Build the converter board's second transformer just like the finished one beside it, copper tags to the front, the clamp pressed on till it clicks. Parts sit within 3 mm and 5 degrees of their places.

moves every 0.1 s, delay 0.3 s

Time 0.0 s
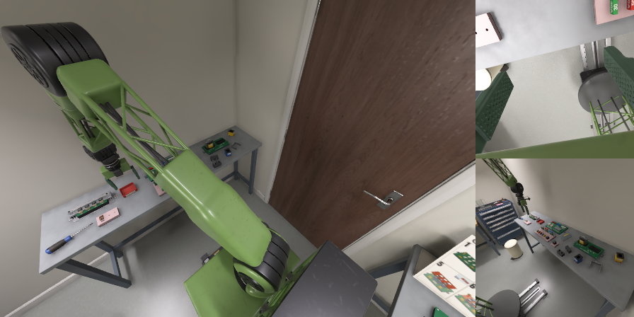C544 R348679387500600500577500564104e407522353

hold
B500500496
B500500485
B500500470
B500500456
B500500444
B500500435
B500500429
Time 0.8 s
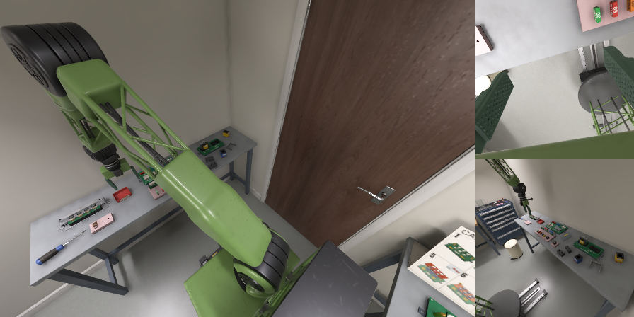C544 R348679387500600500577500564104e405522351

B500500427
B500500428
B500500431
B500500438
B500500448
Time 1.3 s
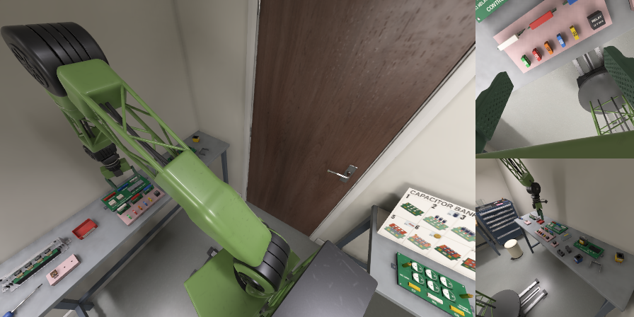C544 R348679387500600500577500564104e405522349

B500500461
B500500475
hold
hold
hold
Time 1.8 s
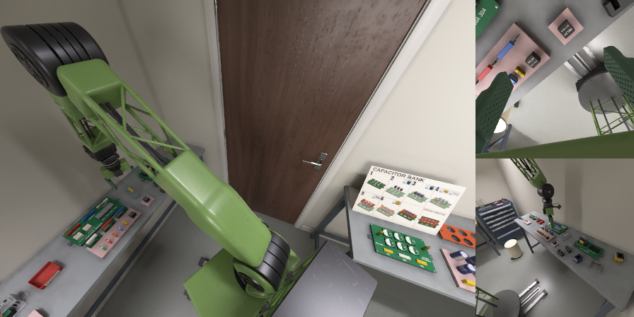C544 R348679387500600500577500564104e406522352

hold
hold
hold
R502505503499499498473
R504511507497497495500
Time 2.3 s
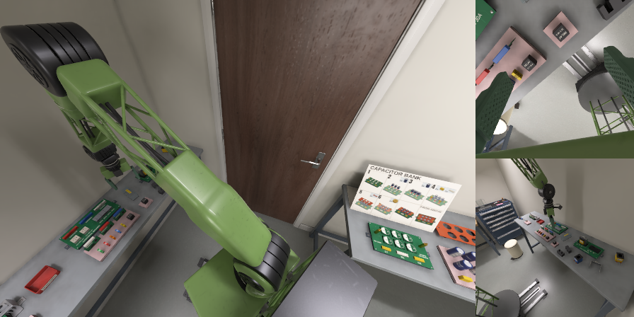C544 R348679387500600500577500564104e407522353

R507521513494494491500
R511528518491491488500
R515536523488489484500
R517540526486488482500
R517541527486487481500
R518539527487487482500
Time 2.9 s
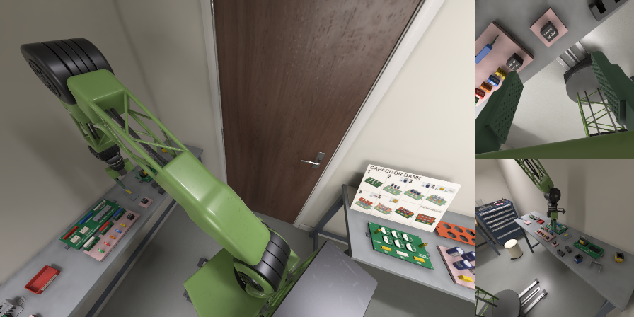C544 R351687392512599492571497570077e402532360

R517538526488488483500
R517538526488489483500
R516535523489490484500
R514529518491492487500
R511521511494494492500
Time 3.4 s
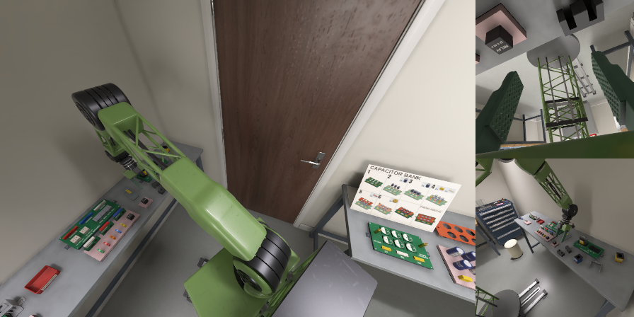C544 R360708406547585476551496586077e391565379

R507514506497497496500
R503507502
hold
hold
hold
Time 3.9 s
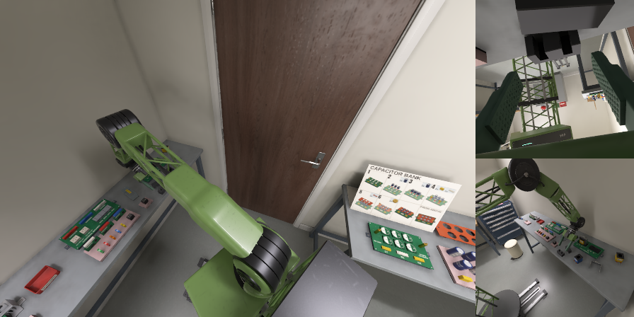C544 R367722414566570471540500592077e386590387

R501503499
R502506499
R504511498
R506515498
R506517497
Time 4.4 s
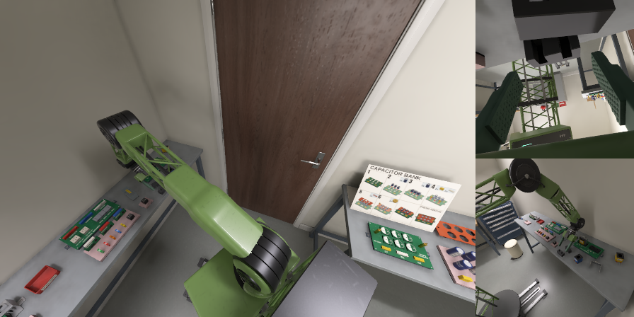C544 R367723414566570471540500592077e386591387

R505515498
R504510498
R503506499
hold
hold
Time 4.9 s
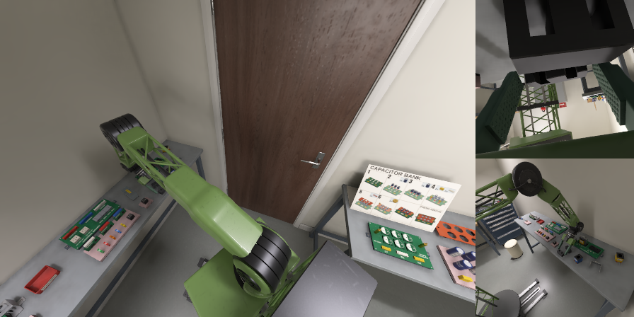C544 R370730413566570471540500592077e385595388

hold
R500500500500500499477
hold
R500501500500500500500
R500500500
hold
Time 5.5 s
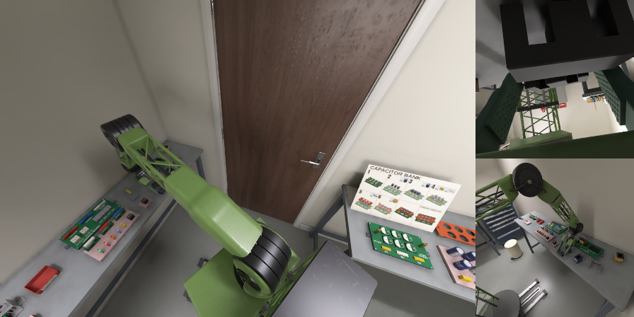C544 R371731413566569471540500592076e385596389

hold
hold
hold
R500496500
R500491500
R499483500497501503500
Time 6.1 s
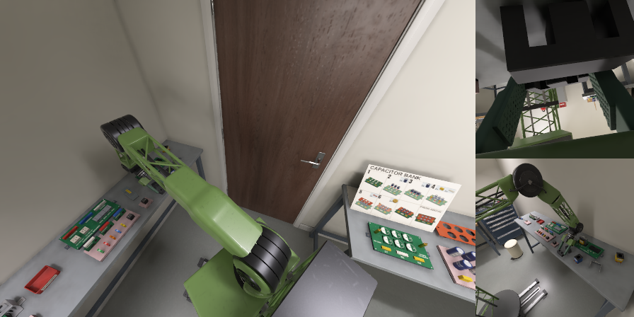C544 R371731413566569472540500592064e385596388

R497478500494502508500
R494473502491504514500
R491472504488506520500
R487473508487507527500
R484474513487508532500
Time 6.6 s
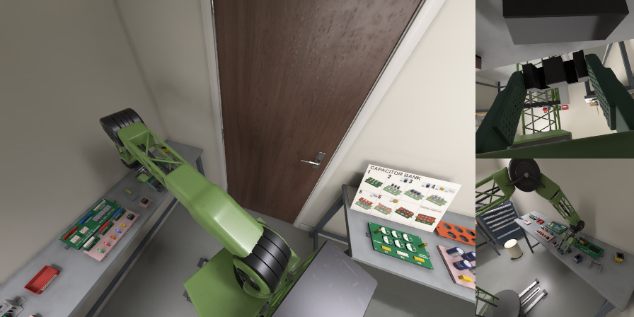C544 R370724413560573466541508591064e388589389

R481475518490508534500
R479477524493508535500
R476478529498509535500
R475480534502510535500
R475483538507510533500
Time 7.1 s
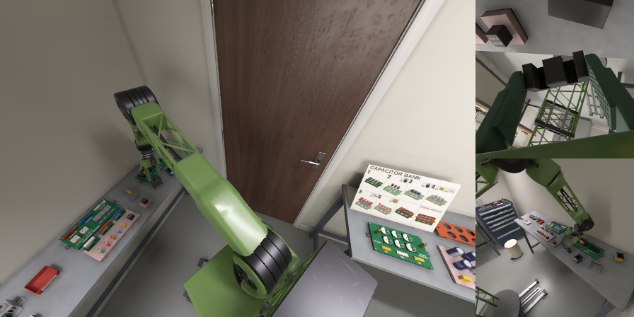C544 R362711419511583446536548580064e405571399

R476486541510510530500
R478490543514510526500
R479494544516510522500
R481498544518510518500
R483503543519510514500
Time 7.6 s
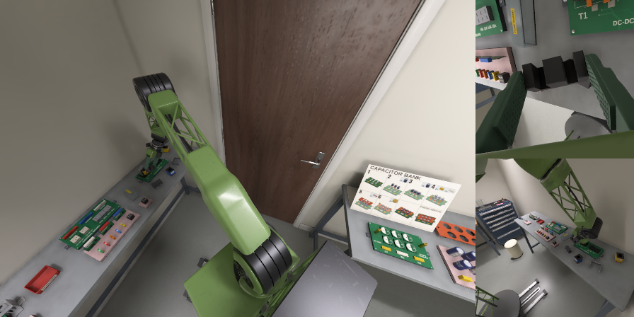C544 R349702438454578457517556581064e421562409

R486507541520511510500
R488512538520510506500
R490515535519510502500
R493521530518509499500
R495526524516508496500
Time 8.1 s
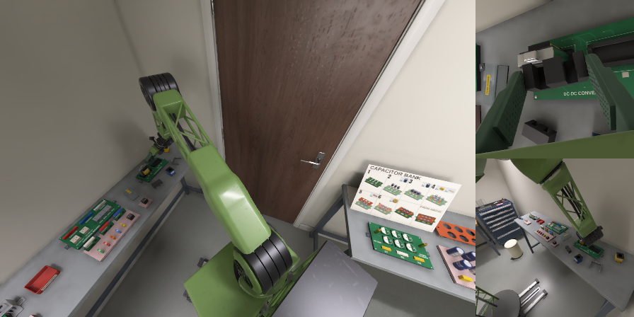C544 R340703461430571493521530593064e425563412

R497527517512506495500
R499523510508504496500
R501516504504502498500
R500510501502501499500
hold
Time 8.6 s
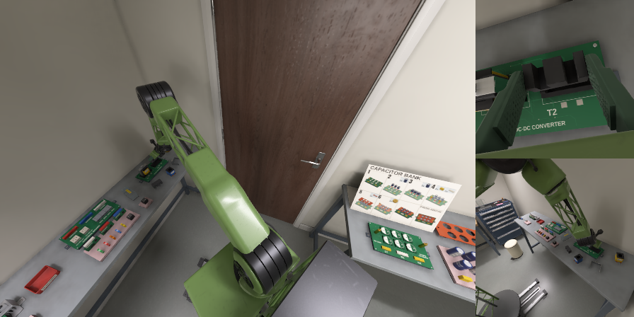C544 R337714474434572521534503594064e419571412

hold
hold
R500501500
hold
R500502500
R500503500
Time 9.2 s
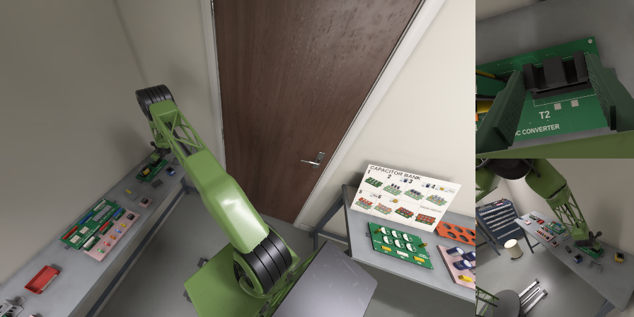C544 R337718475435572524535500594064e417574412

R500504500
R500505500
R500505500
R500506500
R500506500
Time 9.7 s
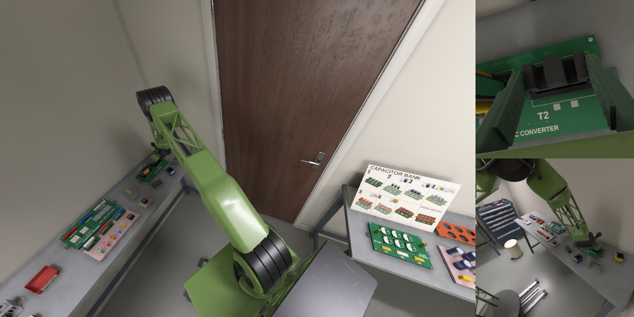C544 R337720475435572524535500594064e416575412

R500505500
R500504500
R500503500
hold
hold
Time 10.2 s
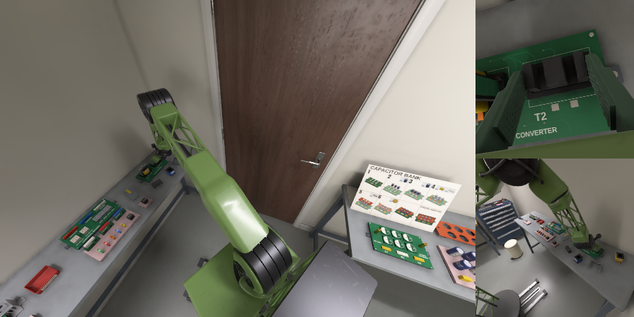C544 R337723475435572524535500594064e416578413

R500501500500500500515
hold
hold
hold
hold
hold
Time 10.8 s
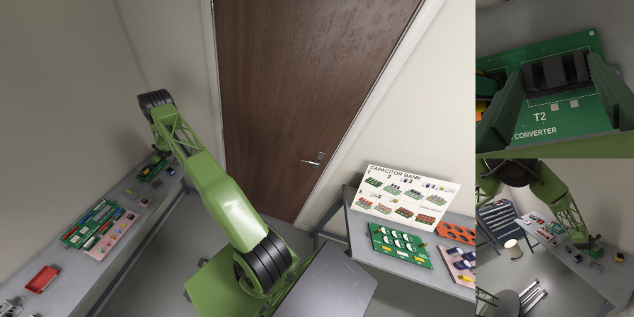C544 R337724475435572524535500594074e416579413

R502497499
R503493499
R505488499500500499500
R506486500499498498488
R506485502499497497500
R506487506499496496500
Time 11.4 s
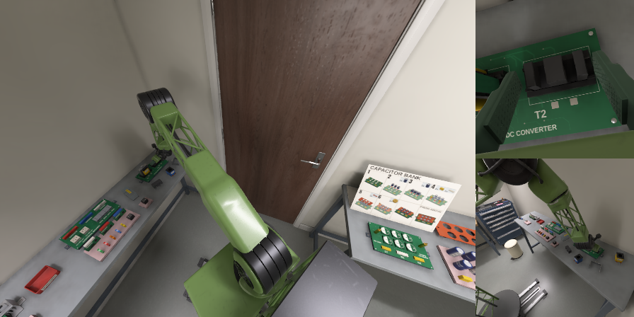C544 R338722474435572524535500594079e416578413

R503490510499495495500
R502493514499495494500
R501496518499495493500
R501496519499495494500
R501497520499495494500
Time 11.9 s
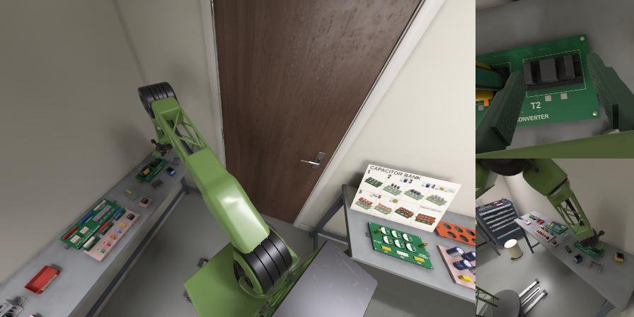C544 R340715477439577519529499596067e419572413

R501498521499495494500
R501498524500494494500
R502499527499494494500
R502501531499493493500
R502502534499493492500
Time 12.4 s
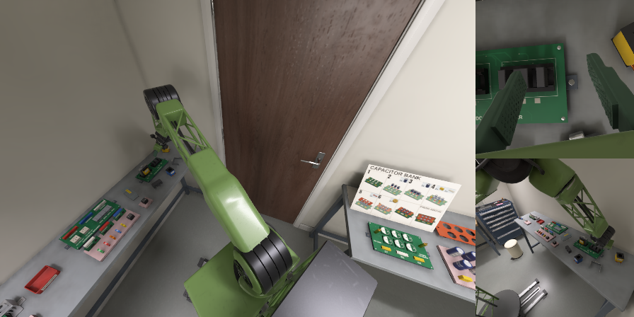C544 R341714488447584512519498598067e422575417

R503504535499492490500
R505504534499492490500
R505506531500493490500
R504509526500493491500
R502510518500494492500
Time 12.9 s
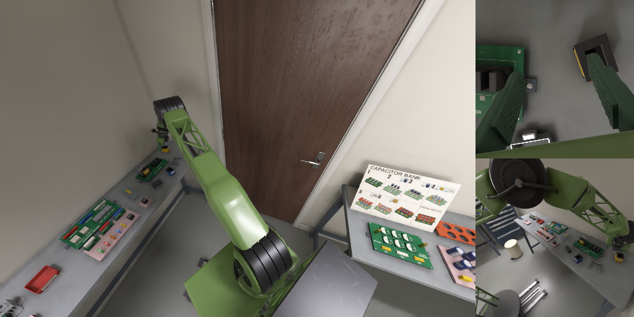C544 R342714505459591503505499600067e423590423

R502512512499496494500
R501510506500497496500
R500509503
R498504501
R499502500500500500500
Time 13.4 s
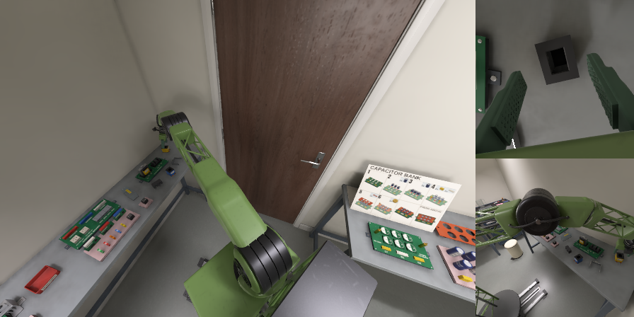C544 R344719516473596498495500600067e422613428

hold
hold
hold
R499504500
R498508500
R496514500
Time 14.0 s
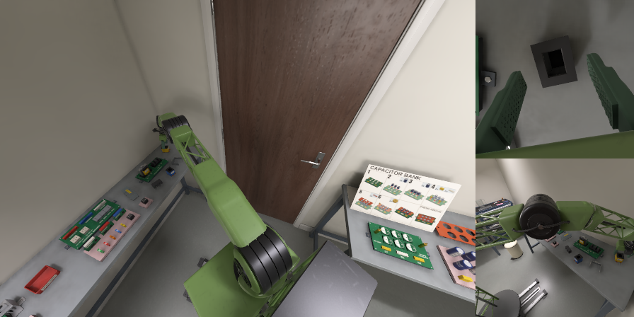C544 R344721516474597498494500600067e421618429

R495516500
R496514500
R498510500
R499504500
hold
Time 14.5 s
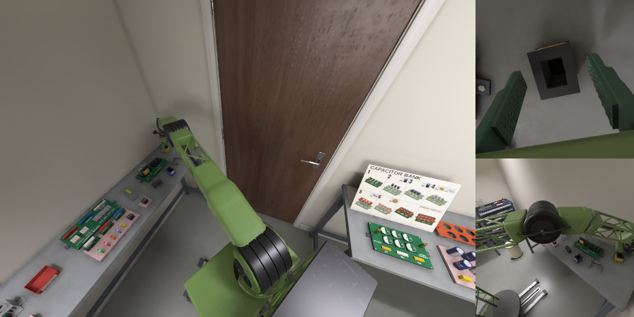C544 R342727516474597498494500600067e421624429

hold
hold
R500500500500500500470
hold
hold
hold
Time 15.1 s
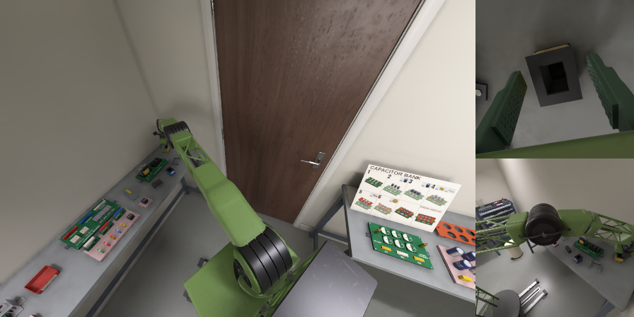C544 R342729516474597498494500600067e420627428

hold
hold
hold
R500500500500500500492
hold
hold
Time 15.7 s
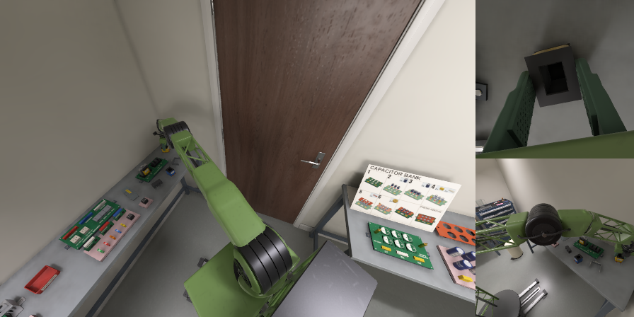C544 R342729516474597498494500600043e420627428

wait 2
R500496500
R500491500
R499483498500501500500
R499477494500503500500
R498473486500506500500
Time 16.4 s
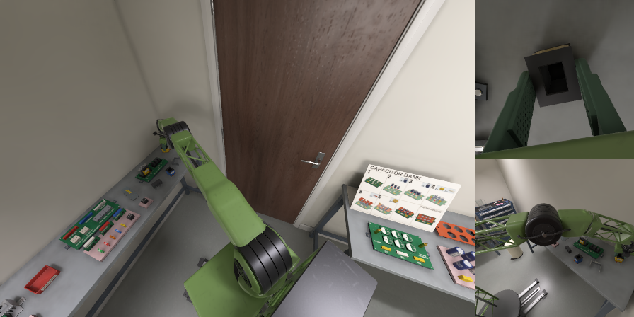C544 R342728516474597498494500600042e420626428

R497472478500508500500
R496475468500509499500
R495479460499510499500
R494483452499512500500
R494488447500513500500
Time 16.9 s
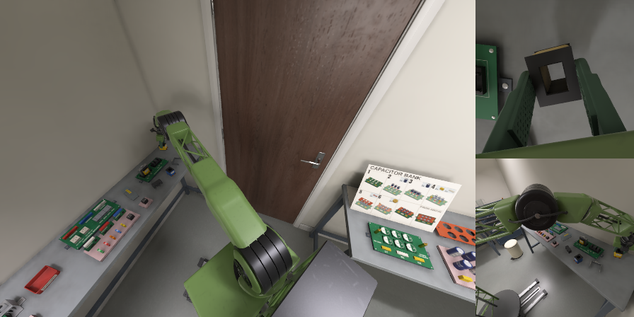C544 R341717511473596501502500600042e419607425

R495495447500513500500
R496501453499512499500
R498507465499510499500
R498509477500508500500
R499509488
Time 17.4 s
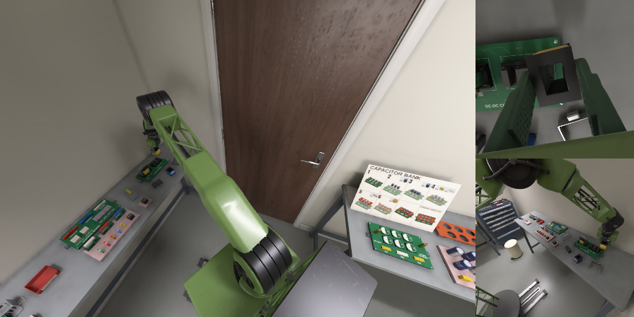C544 R338709486474596507524500597042e414578412

R500506497499501500500
R500503500
hold
hold
hold
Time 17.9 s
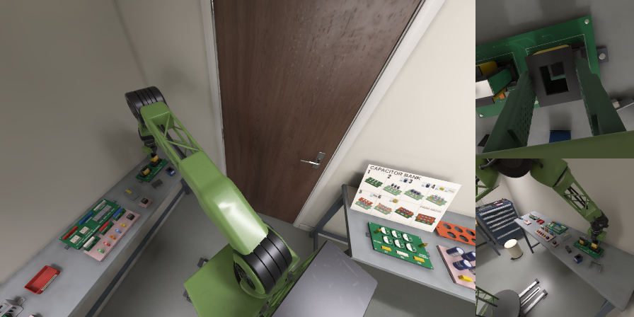C544 R337714474476597509535500594042e410574406

R500500501
R500501501
R500502500
R500503500
R500504500
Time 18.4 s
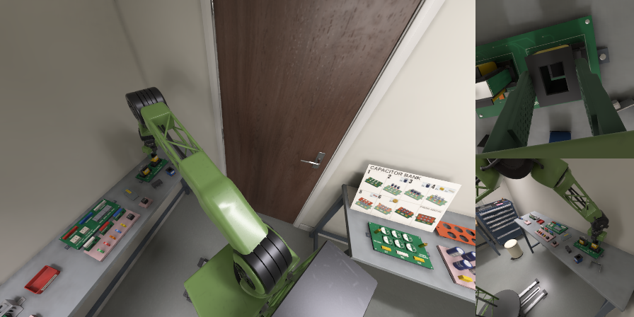C544 R337714475476597508535501594042e410575406

R500506500
R500508500
R500509500
R501509500
R501508500
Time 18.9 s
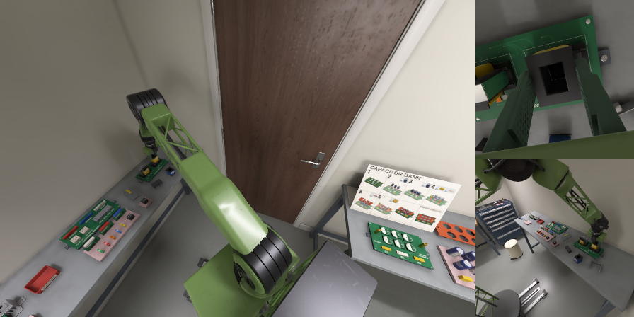C544 R337717475476597508535501594042e409576407

R500506500
R500504500
R500502500
hold
hold
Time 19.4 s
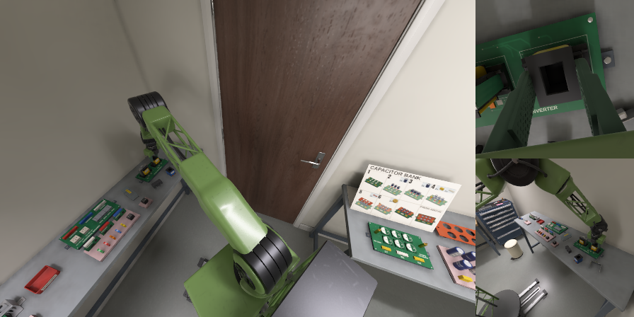C544 R337721475476597508535501594042e409580408

R500500500500500500515
hold
hold
hold
hold
hold
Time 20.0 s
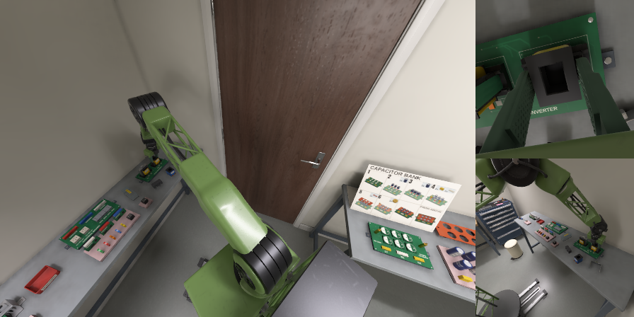C544 R337721475475597508535501594051e409580408

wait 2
R501496499
R502491498500501500500
R504482494500502499500
R507474487499503498532
R511469475498506496500
R516471463497508495500
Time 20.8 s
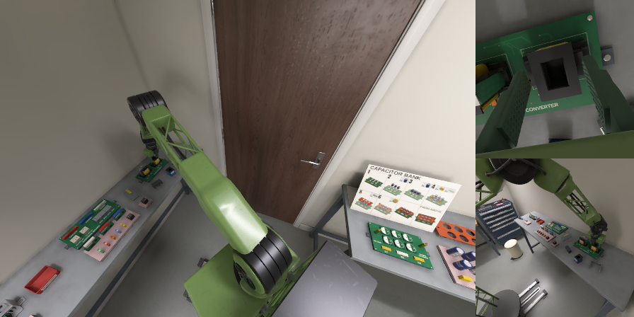C544 R338719474476597509536501593058e409578407

R519480451496509494500
R523489444496509493500
R524501441496509493500
R523510440496509493500
R522522444496509493500
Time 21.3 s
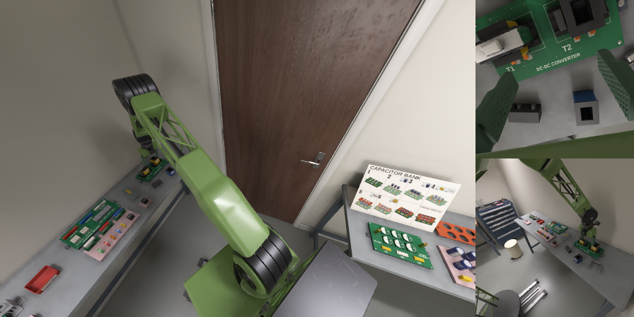C544 R345706456484599507548502588090e410560398

R519529451496509493500
R515533464496508494500
R509531476497506496500
R505523487498503498500
R502514494499502499500
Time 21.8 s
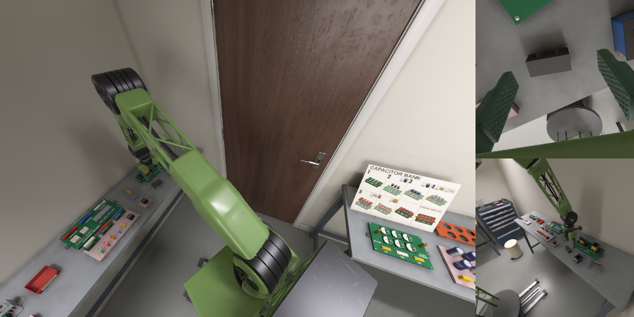C544 R357715427497600502562500579090e405552387

R500506499
R500502500
hold
hold
R499504501
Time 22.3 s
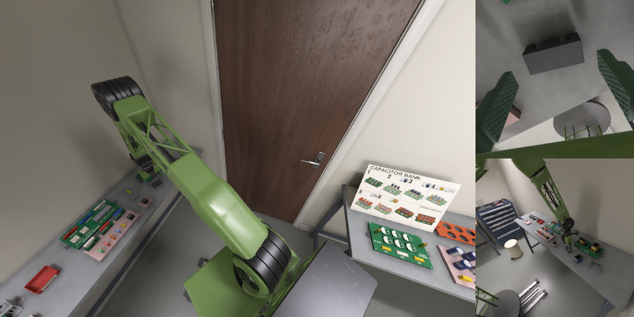C544 R358724423500600500566500575090e401559387

R498508502500499499500
R498514503
R497517503
R497515502
R498509501
R500504500
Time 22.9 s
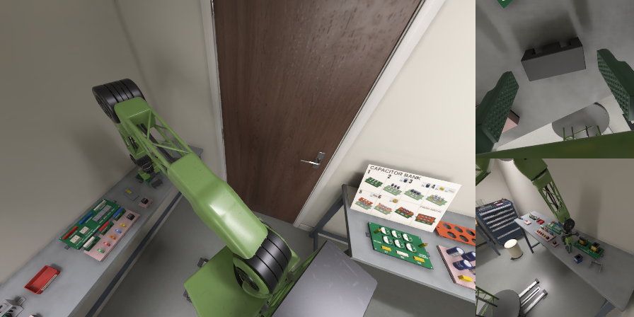C544 R358727423500600500565500576090e400562388

hold
hold
R500500500
R500500500500500500468
hold
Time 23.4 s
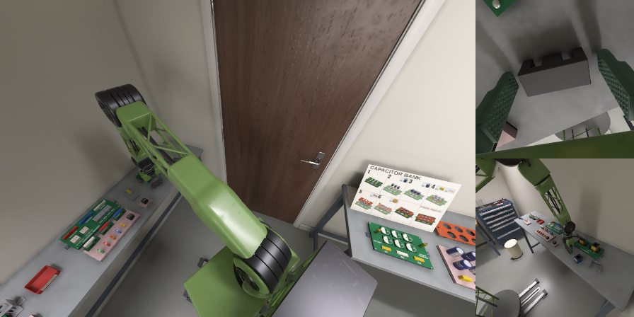C544 R357732424500600500565500576090e398566389

hold
hold
hold
hold
hold
R500500500500500500490
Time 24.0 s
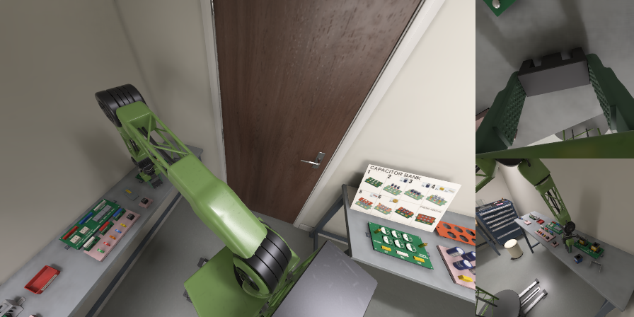C544 R357732424500600500565500576065e398566389

hold
hold
hold
hold
R500496500
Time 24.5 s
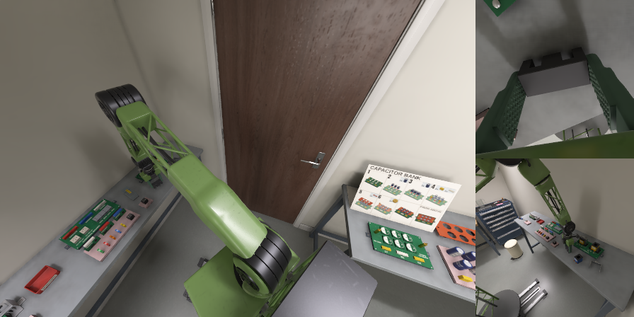C544 R357732424500600500565500576065e398566389

R499490501
R498481506500499500500
R496473512500497500500
R491467523500494500500
R486465534500492500500
R482469545500491500500
R479474553500491500500
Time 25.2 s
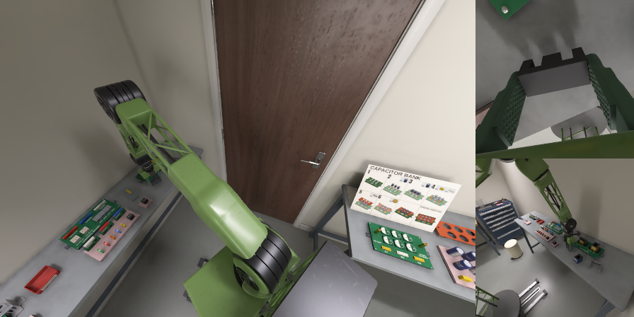C544 R356725426500600500563500577065e400561388

R478480557500491500500
R478486558500491500500
R479493555501491501500
R482500548501491501500
R487506536501492500500
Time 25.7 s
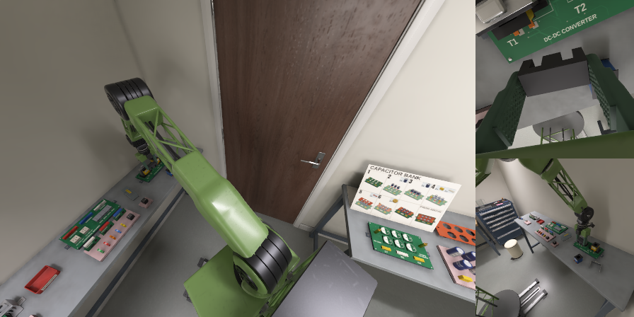C544 R347709451501600499550500587065e405564395

R491510524500494500500
R495509512500496500500
R499507504
R500503500
hold
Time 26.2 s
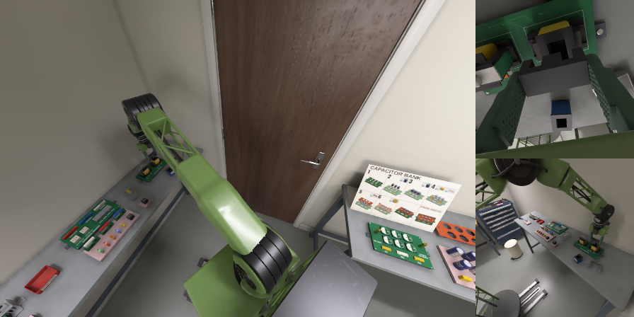C544 R339709473501600499536500593065e405581405

hold
hold
R500500500
R500502500
R500503500501500501500
R500504500
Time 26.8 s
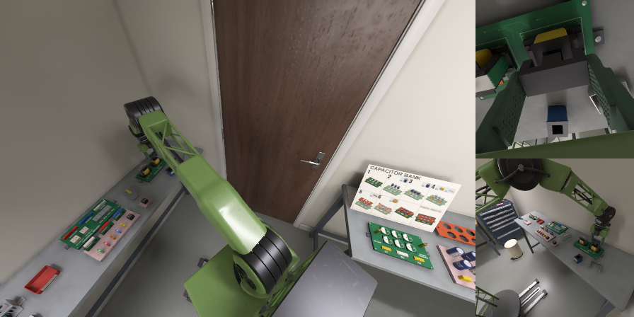C544 R338712474501600499535500594065e404584405

R500505500
R500508500
R500509500
R500509500
R500509500
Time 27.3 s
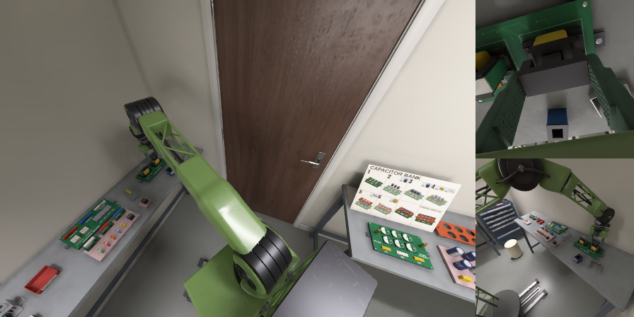C544 R338714474500600500535500594065e404585406

R500507500
R500503500
hold
hold
R500501500500500500514
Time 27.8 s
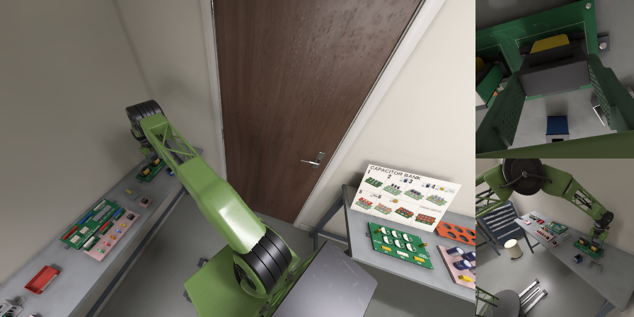C544 R338719474500600500535500594065e403588406

hold
hold
hold
hold
hold
R500497500
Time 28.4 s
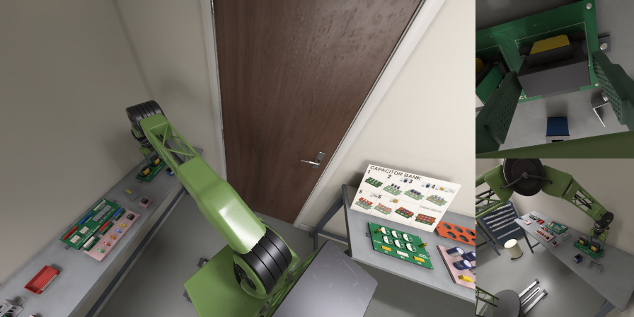C544 R338719474500600500535500594079e403588406

R500492500
R502484501500500499500
R504477501499499497515
R511470502498496493500
R519467504498493490500
R531472507497492486500
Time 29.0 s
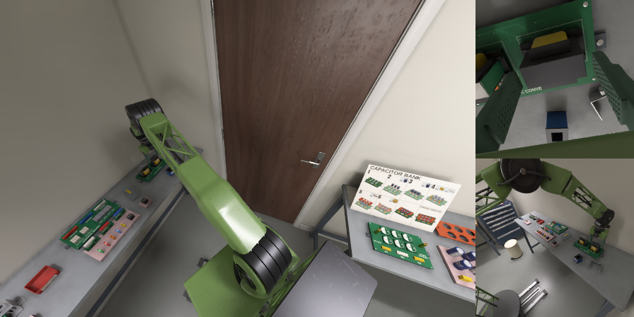C544 R339714474501600500535500594079e404586406

R540484510496490482500
R542505512496490481500
R541521511496490481500
R535534509497491484500
R527543507497493486500
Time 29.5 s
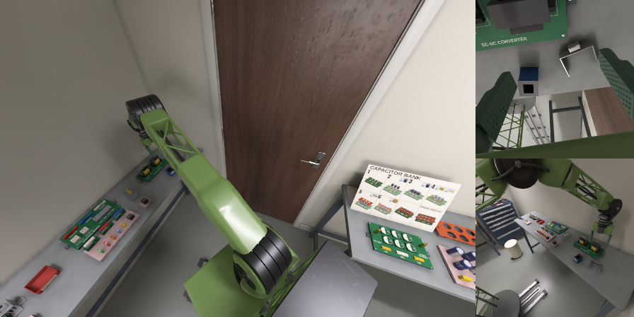C544 R353701478525597497521498598094e406582406

R518541504498495490500
R512534502499496493500
R507521501
R504514500500499498500
hold
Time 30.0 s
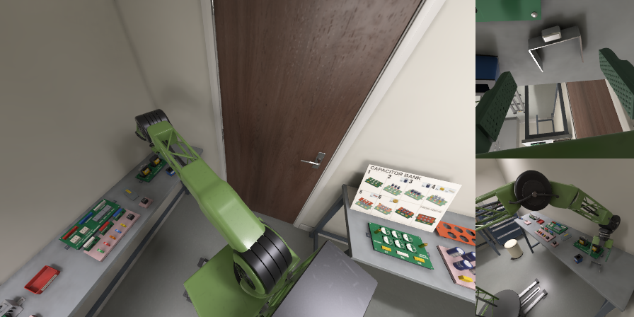C544 R368720482548588496508500600094e405601411

hold
hold
R501504500
R502509500
R504514500
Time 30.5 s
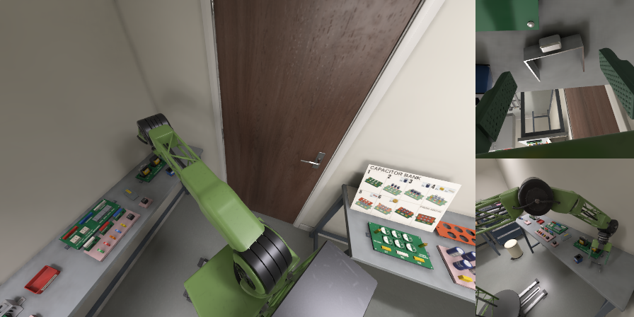C544 R370725482550586497506500600094e403607412

R504516500
R504513500
R502509500
R501504500
hold
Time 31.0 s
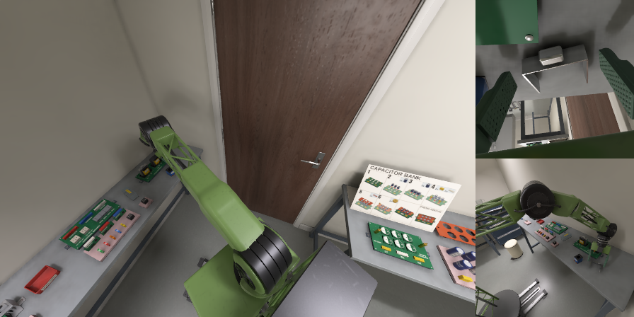C544 R371731482550586497506500600094e404610413

hold
R500500500500500500463
hold
hold
hold
hold
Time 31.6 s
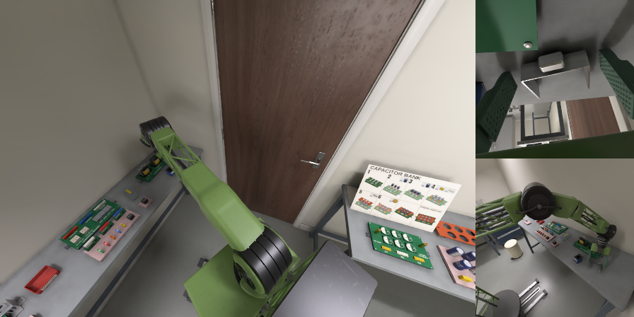C544 R372732482550586497506500600092e404612413

hold
hold
hold
R500496500
R500492500500500501500
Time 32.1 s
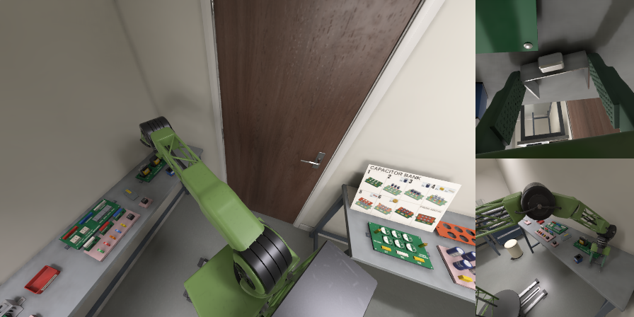C544 R372732482550586497506500600069e404612413

R499485500502500502500
R498480501505500503500
R495475502509500507500
R492473503512499511500
R488472503515499515500
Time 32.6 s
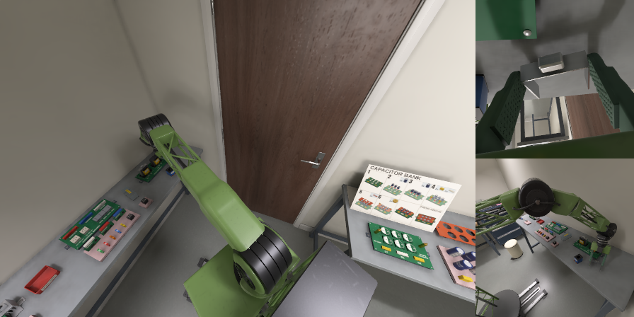C544 R371728482548587499506498600069e404608413

R484473501516499519500
R481475499515499522500
R478475497514499524500
R476477495511499526500
R474479494509499527500
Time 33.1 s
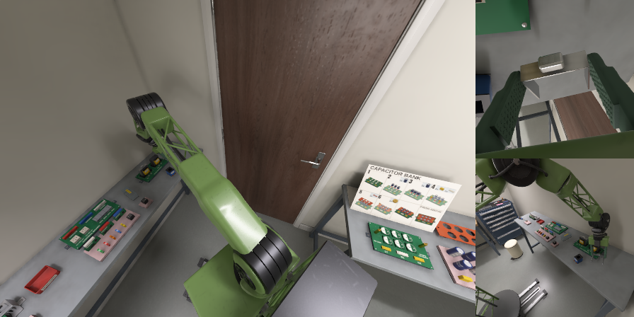C544 R365714483525594522508475596069e408580407

R474481493506499528500
R474483492503499529500
R475485493502499530500
R477486494501499531500
R478490492498499531500
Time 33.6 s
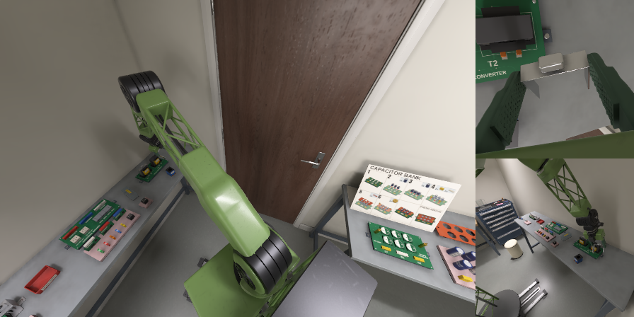C544 R352703480479590539523466591069e415558401

R480492493496498531500
R484497494495498528500
R488502495494498524500
R492505496495498519500
R496507499497498513500
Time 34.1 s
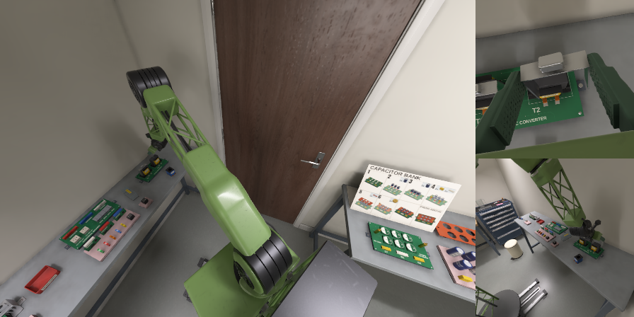C544 R340696476434566536536485592069e421556404

R498508500
R499506500499499502500
hold
R500502501
hold
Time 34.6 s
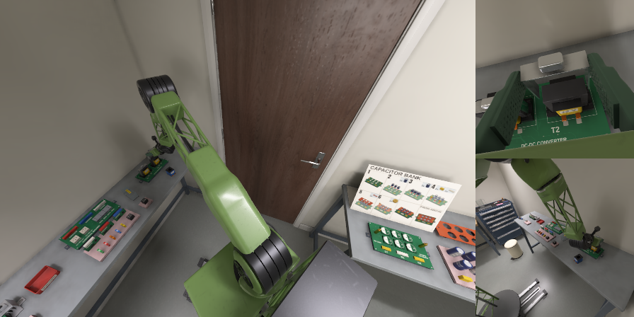C544 R337699474419550531535499594069e422565411

hold
R500501500
R500502500
R500503501501501500500
R500504501
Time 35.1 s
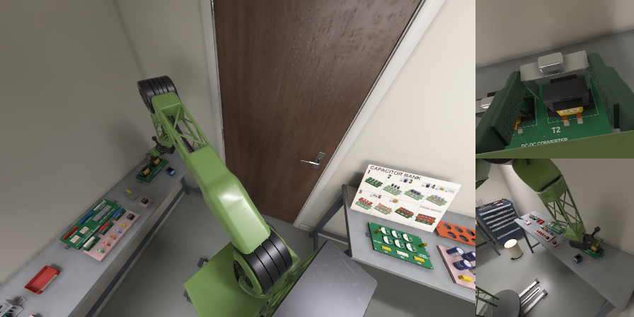C544 R337699474419550530535500594069e422566412

R500506500
R500508500
R500512500
R500515500
R500518500
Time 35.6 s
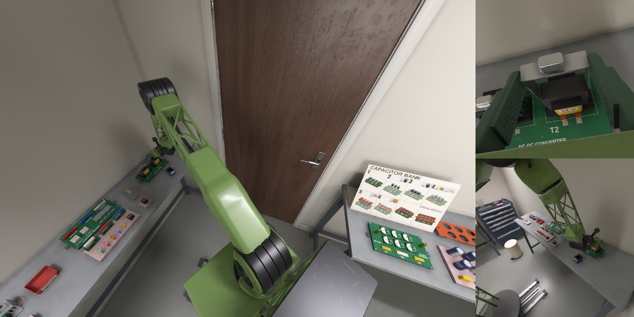C544 R337702474419550531536499593069e421567412

R500518500
R500517500
R500516500
R500515500
R499512500499500499500
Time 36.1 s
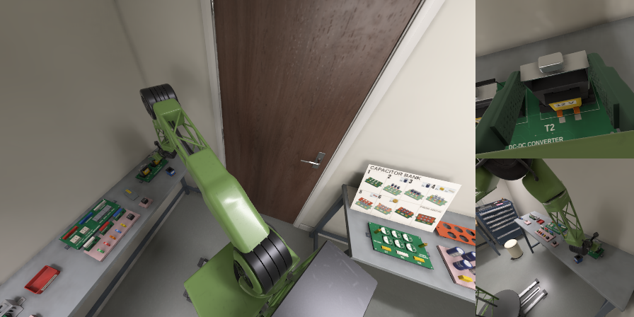C544 R337710474419550531536499593069e420574414

R499509500
R499511500499500498500
R499513500499500497500
R499514500499500496500
hold
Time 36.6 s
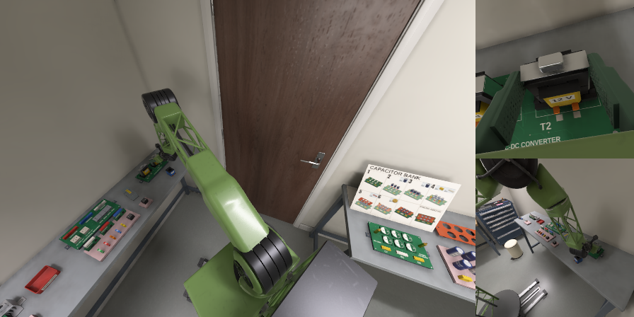C544 R337715475419550531536500593069e418579416

hold
R499510500499500497500
R499506500500500498500
R500502500500500499500
R500499500500500500500
R500498500
hold
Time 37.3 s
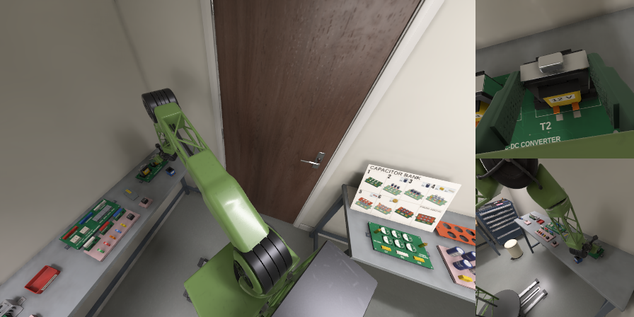C544 R337715475419550531536500593069e419579416

hold
R500498500500500500515
hold
hold
hold
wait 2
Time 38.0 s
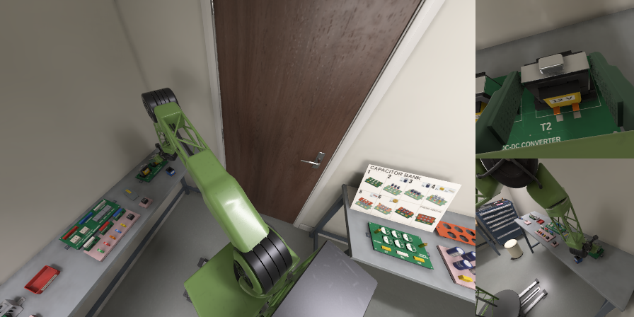C544 R337714475419550531536500593079e419579416

R502498499
R505494498
R510487497
R514481495500500500520
R521473493
R526467491
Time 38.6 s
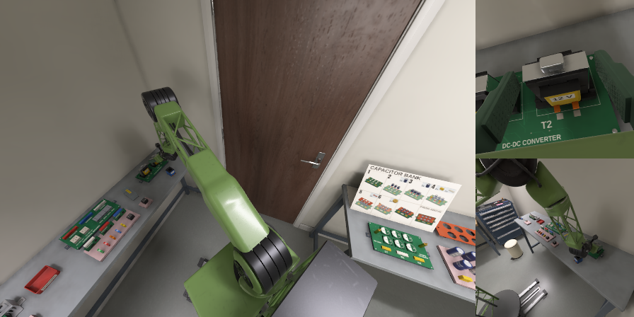C544 R338713474419550531536500593084e419577415

R527465490
R523469491
R517478493
R511486496
R505494498
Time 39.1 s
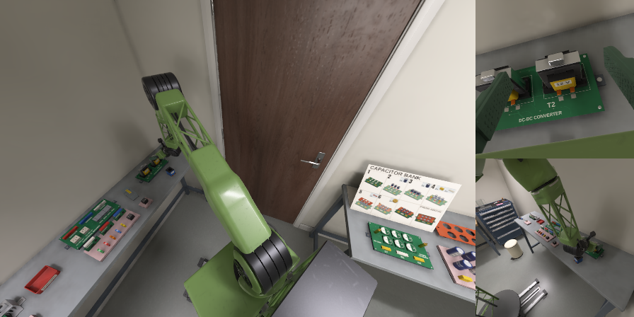C544 R349699470419550531536500593104e427561413

hold
hold
hold
hold
hold
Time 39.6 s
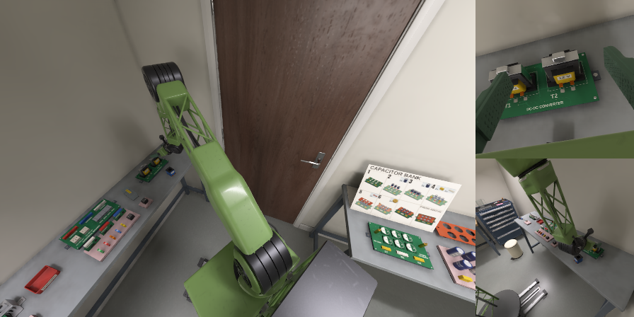C544 R355692468419550531536500593104e432554411

hold
hold
hold
hold
hold
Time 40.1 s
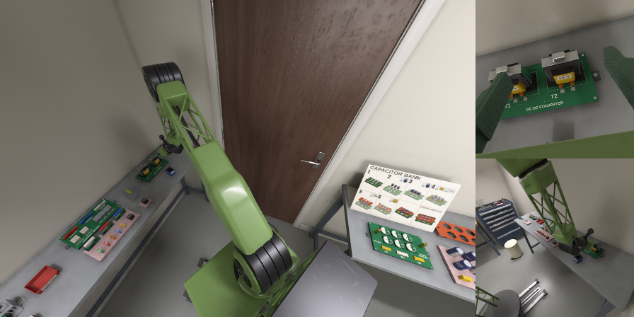C544 R355692468419550531536500593104e432554411

hold
hold
hold
hold
hold
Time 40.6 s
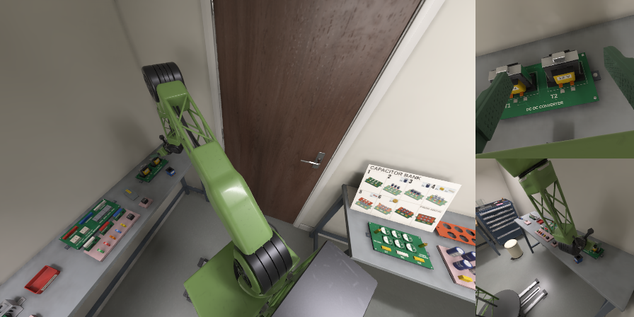C544 R355692468419550531536500593104e432554411

done
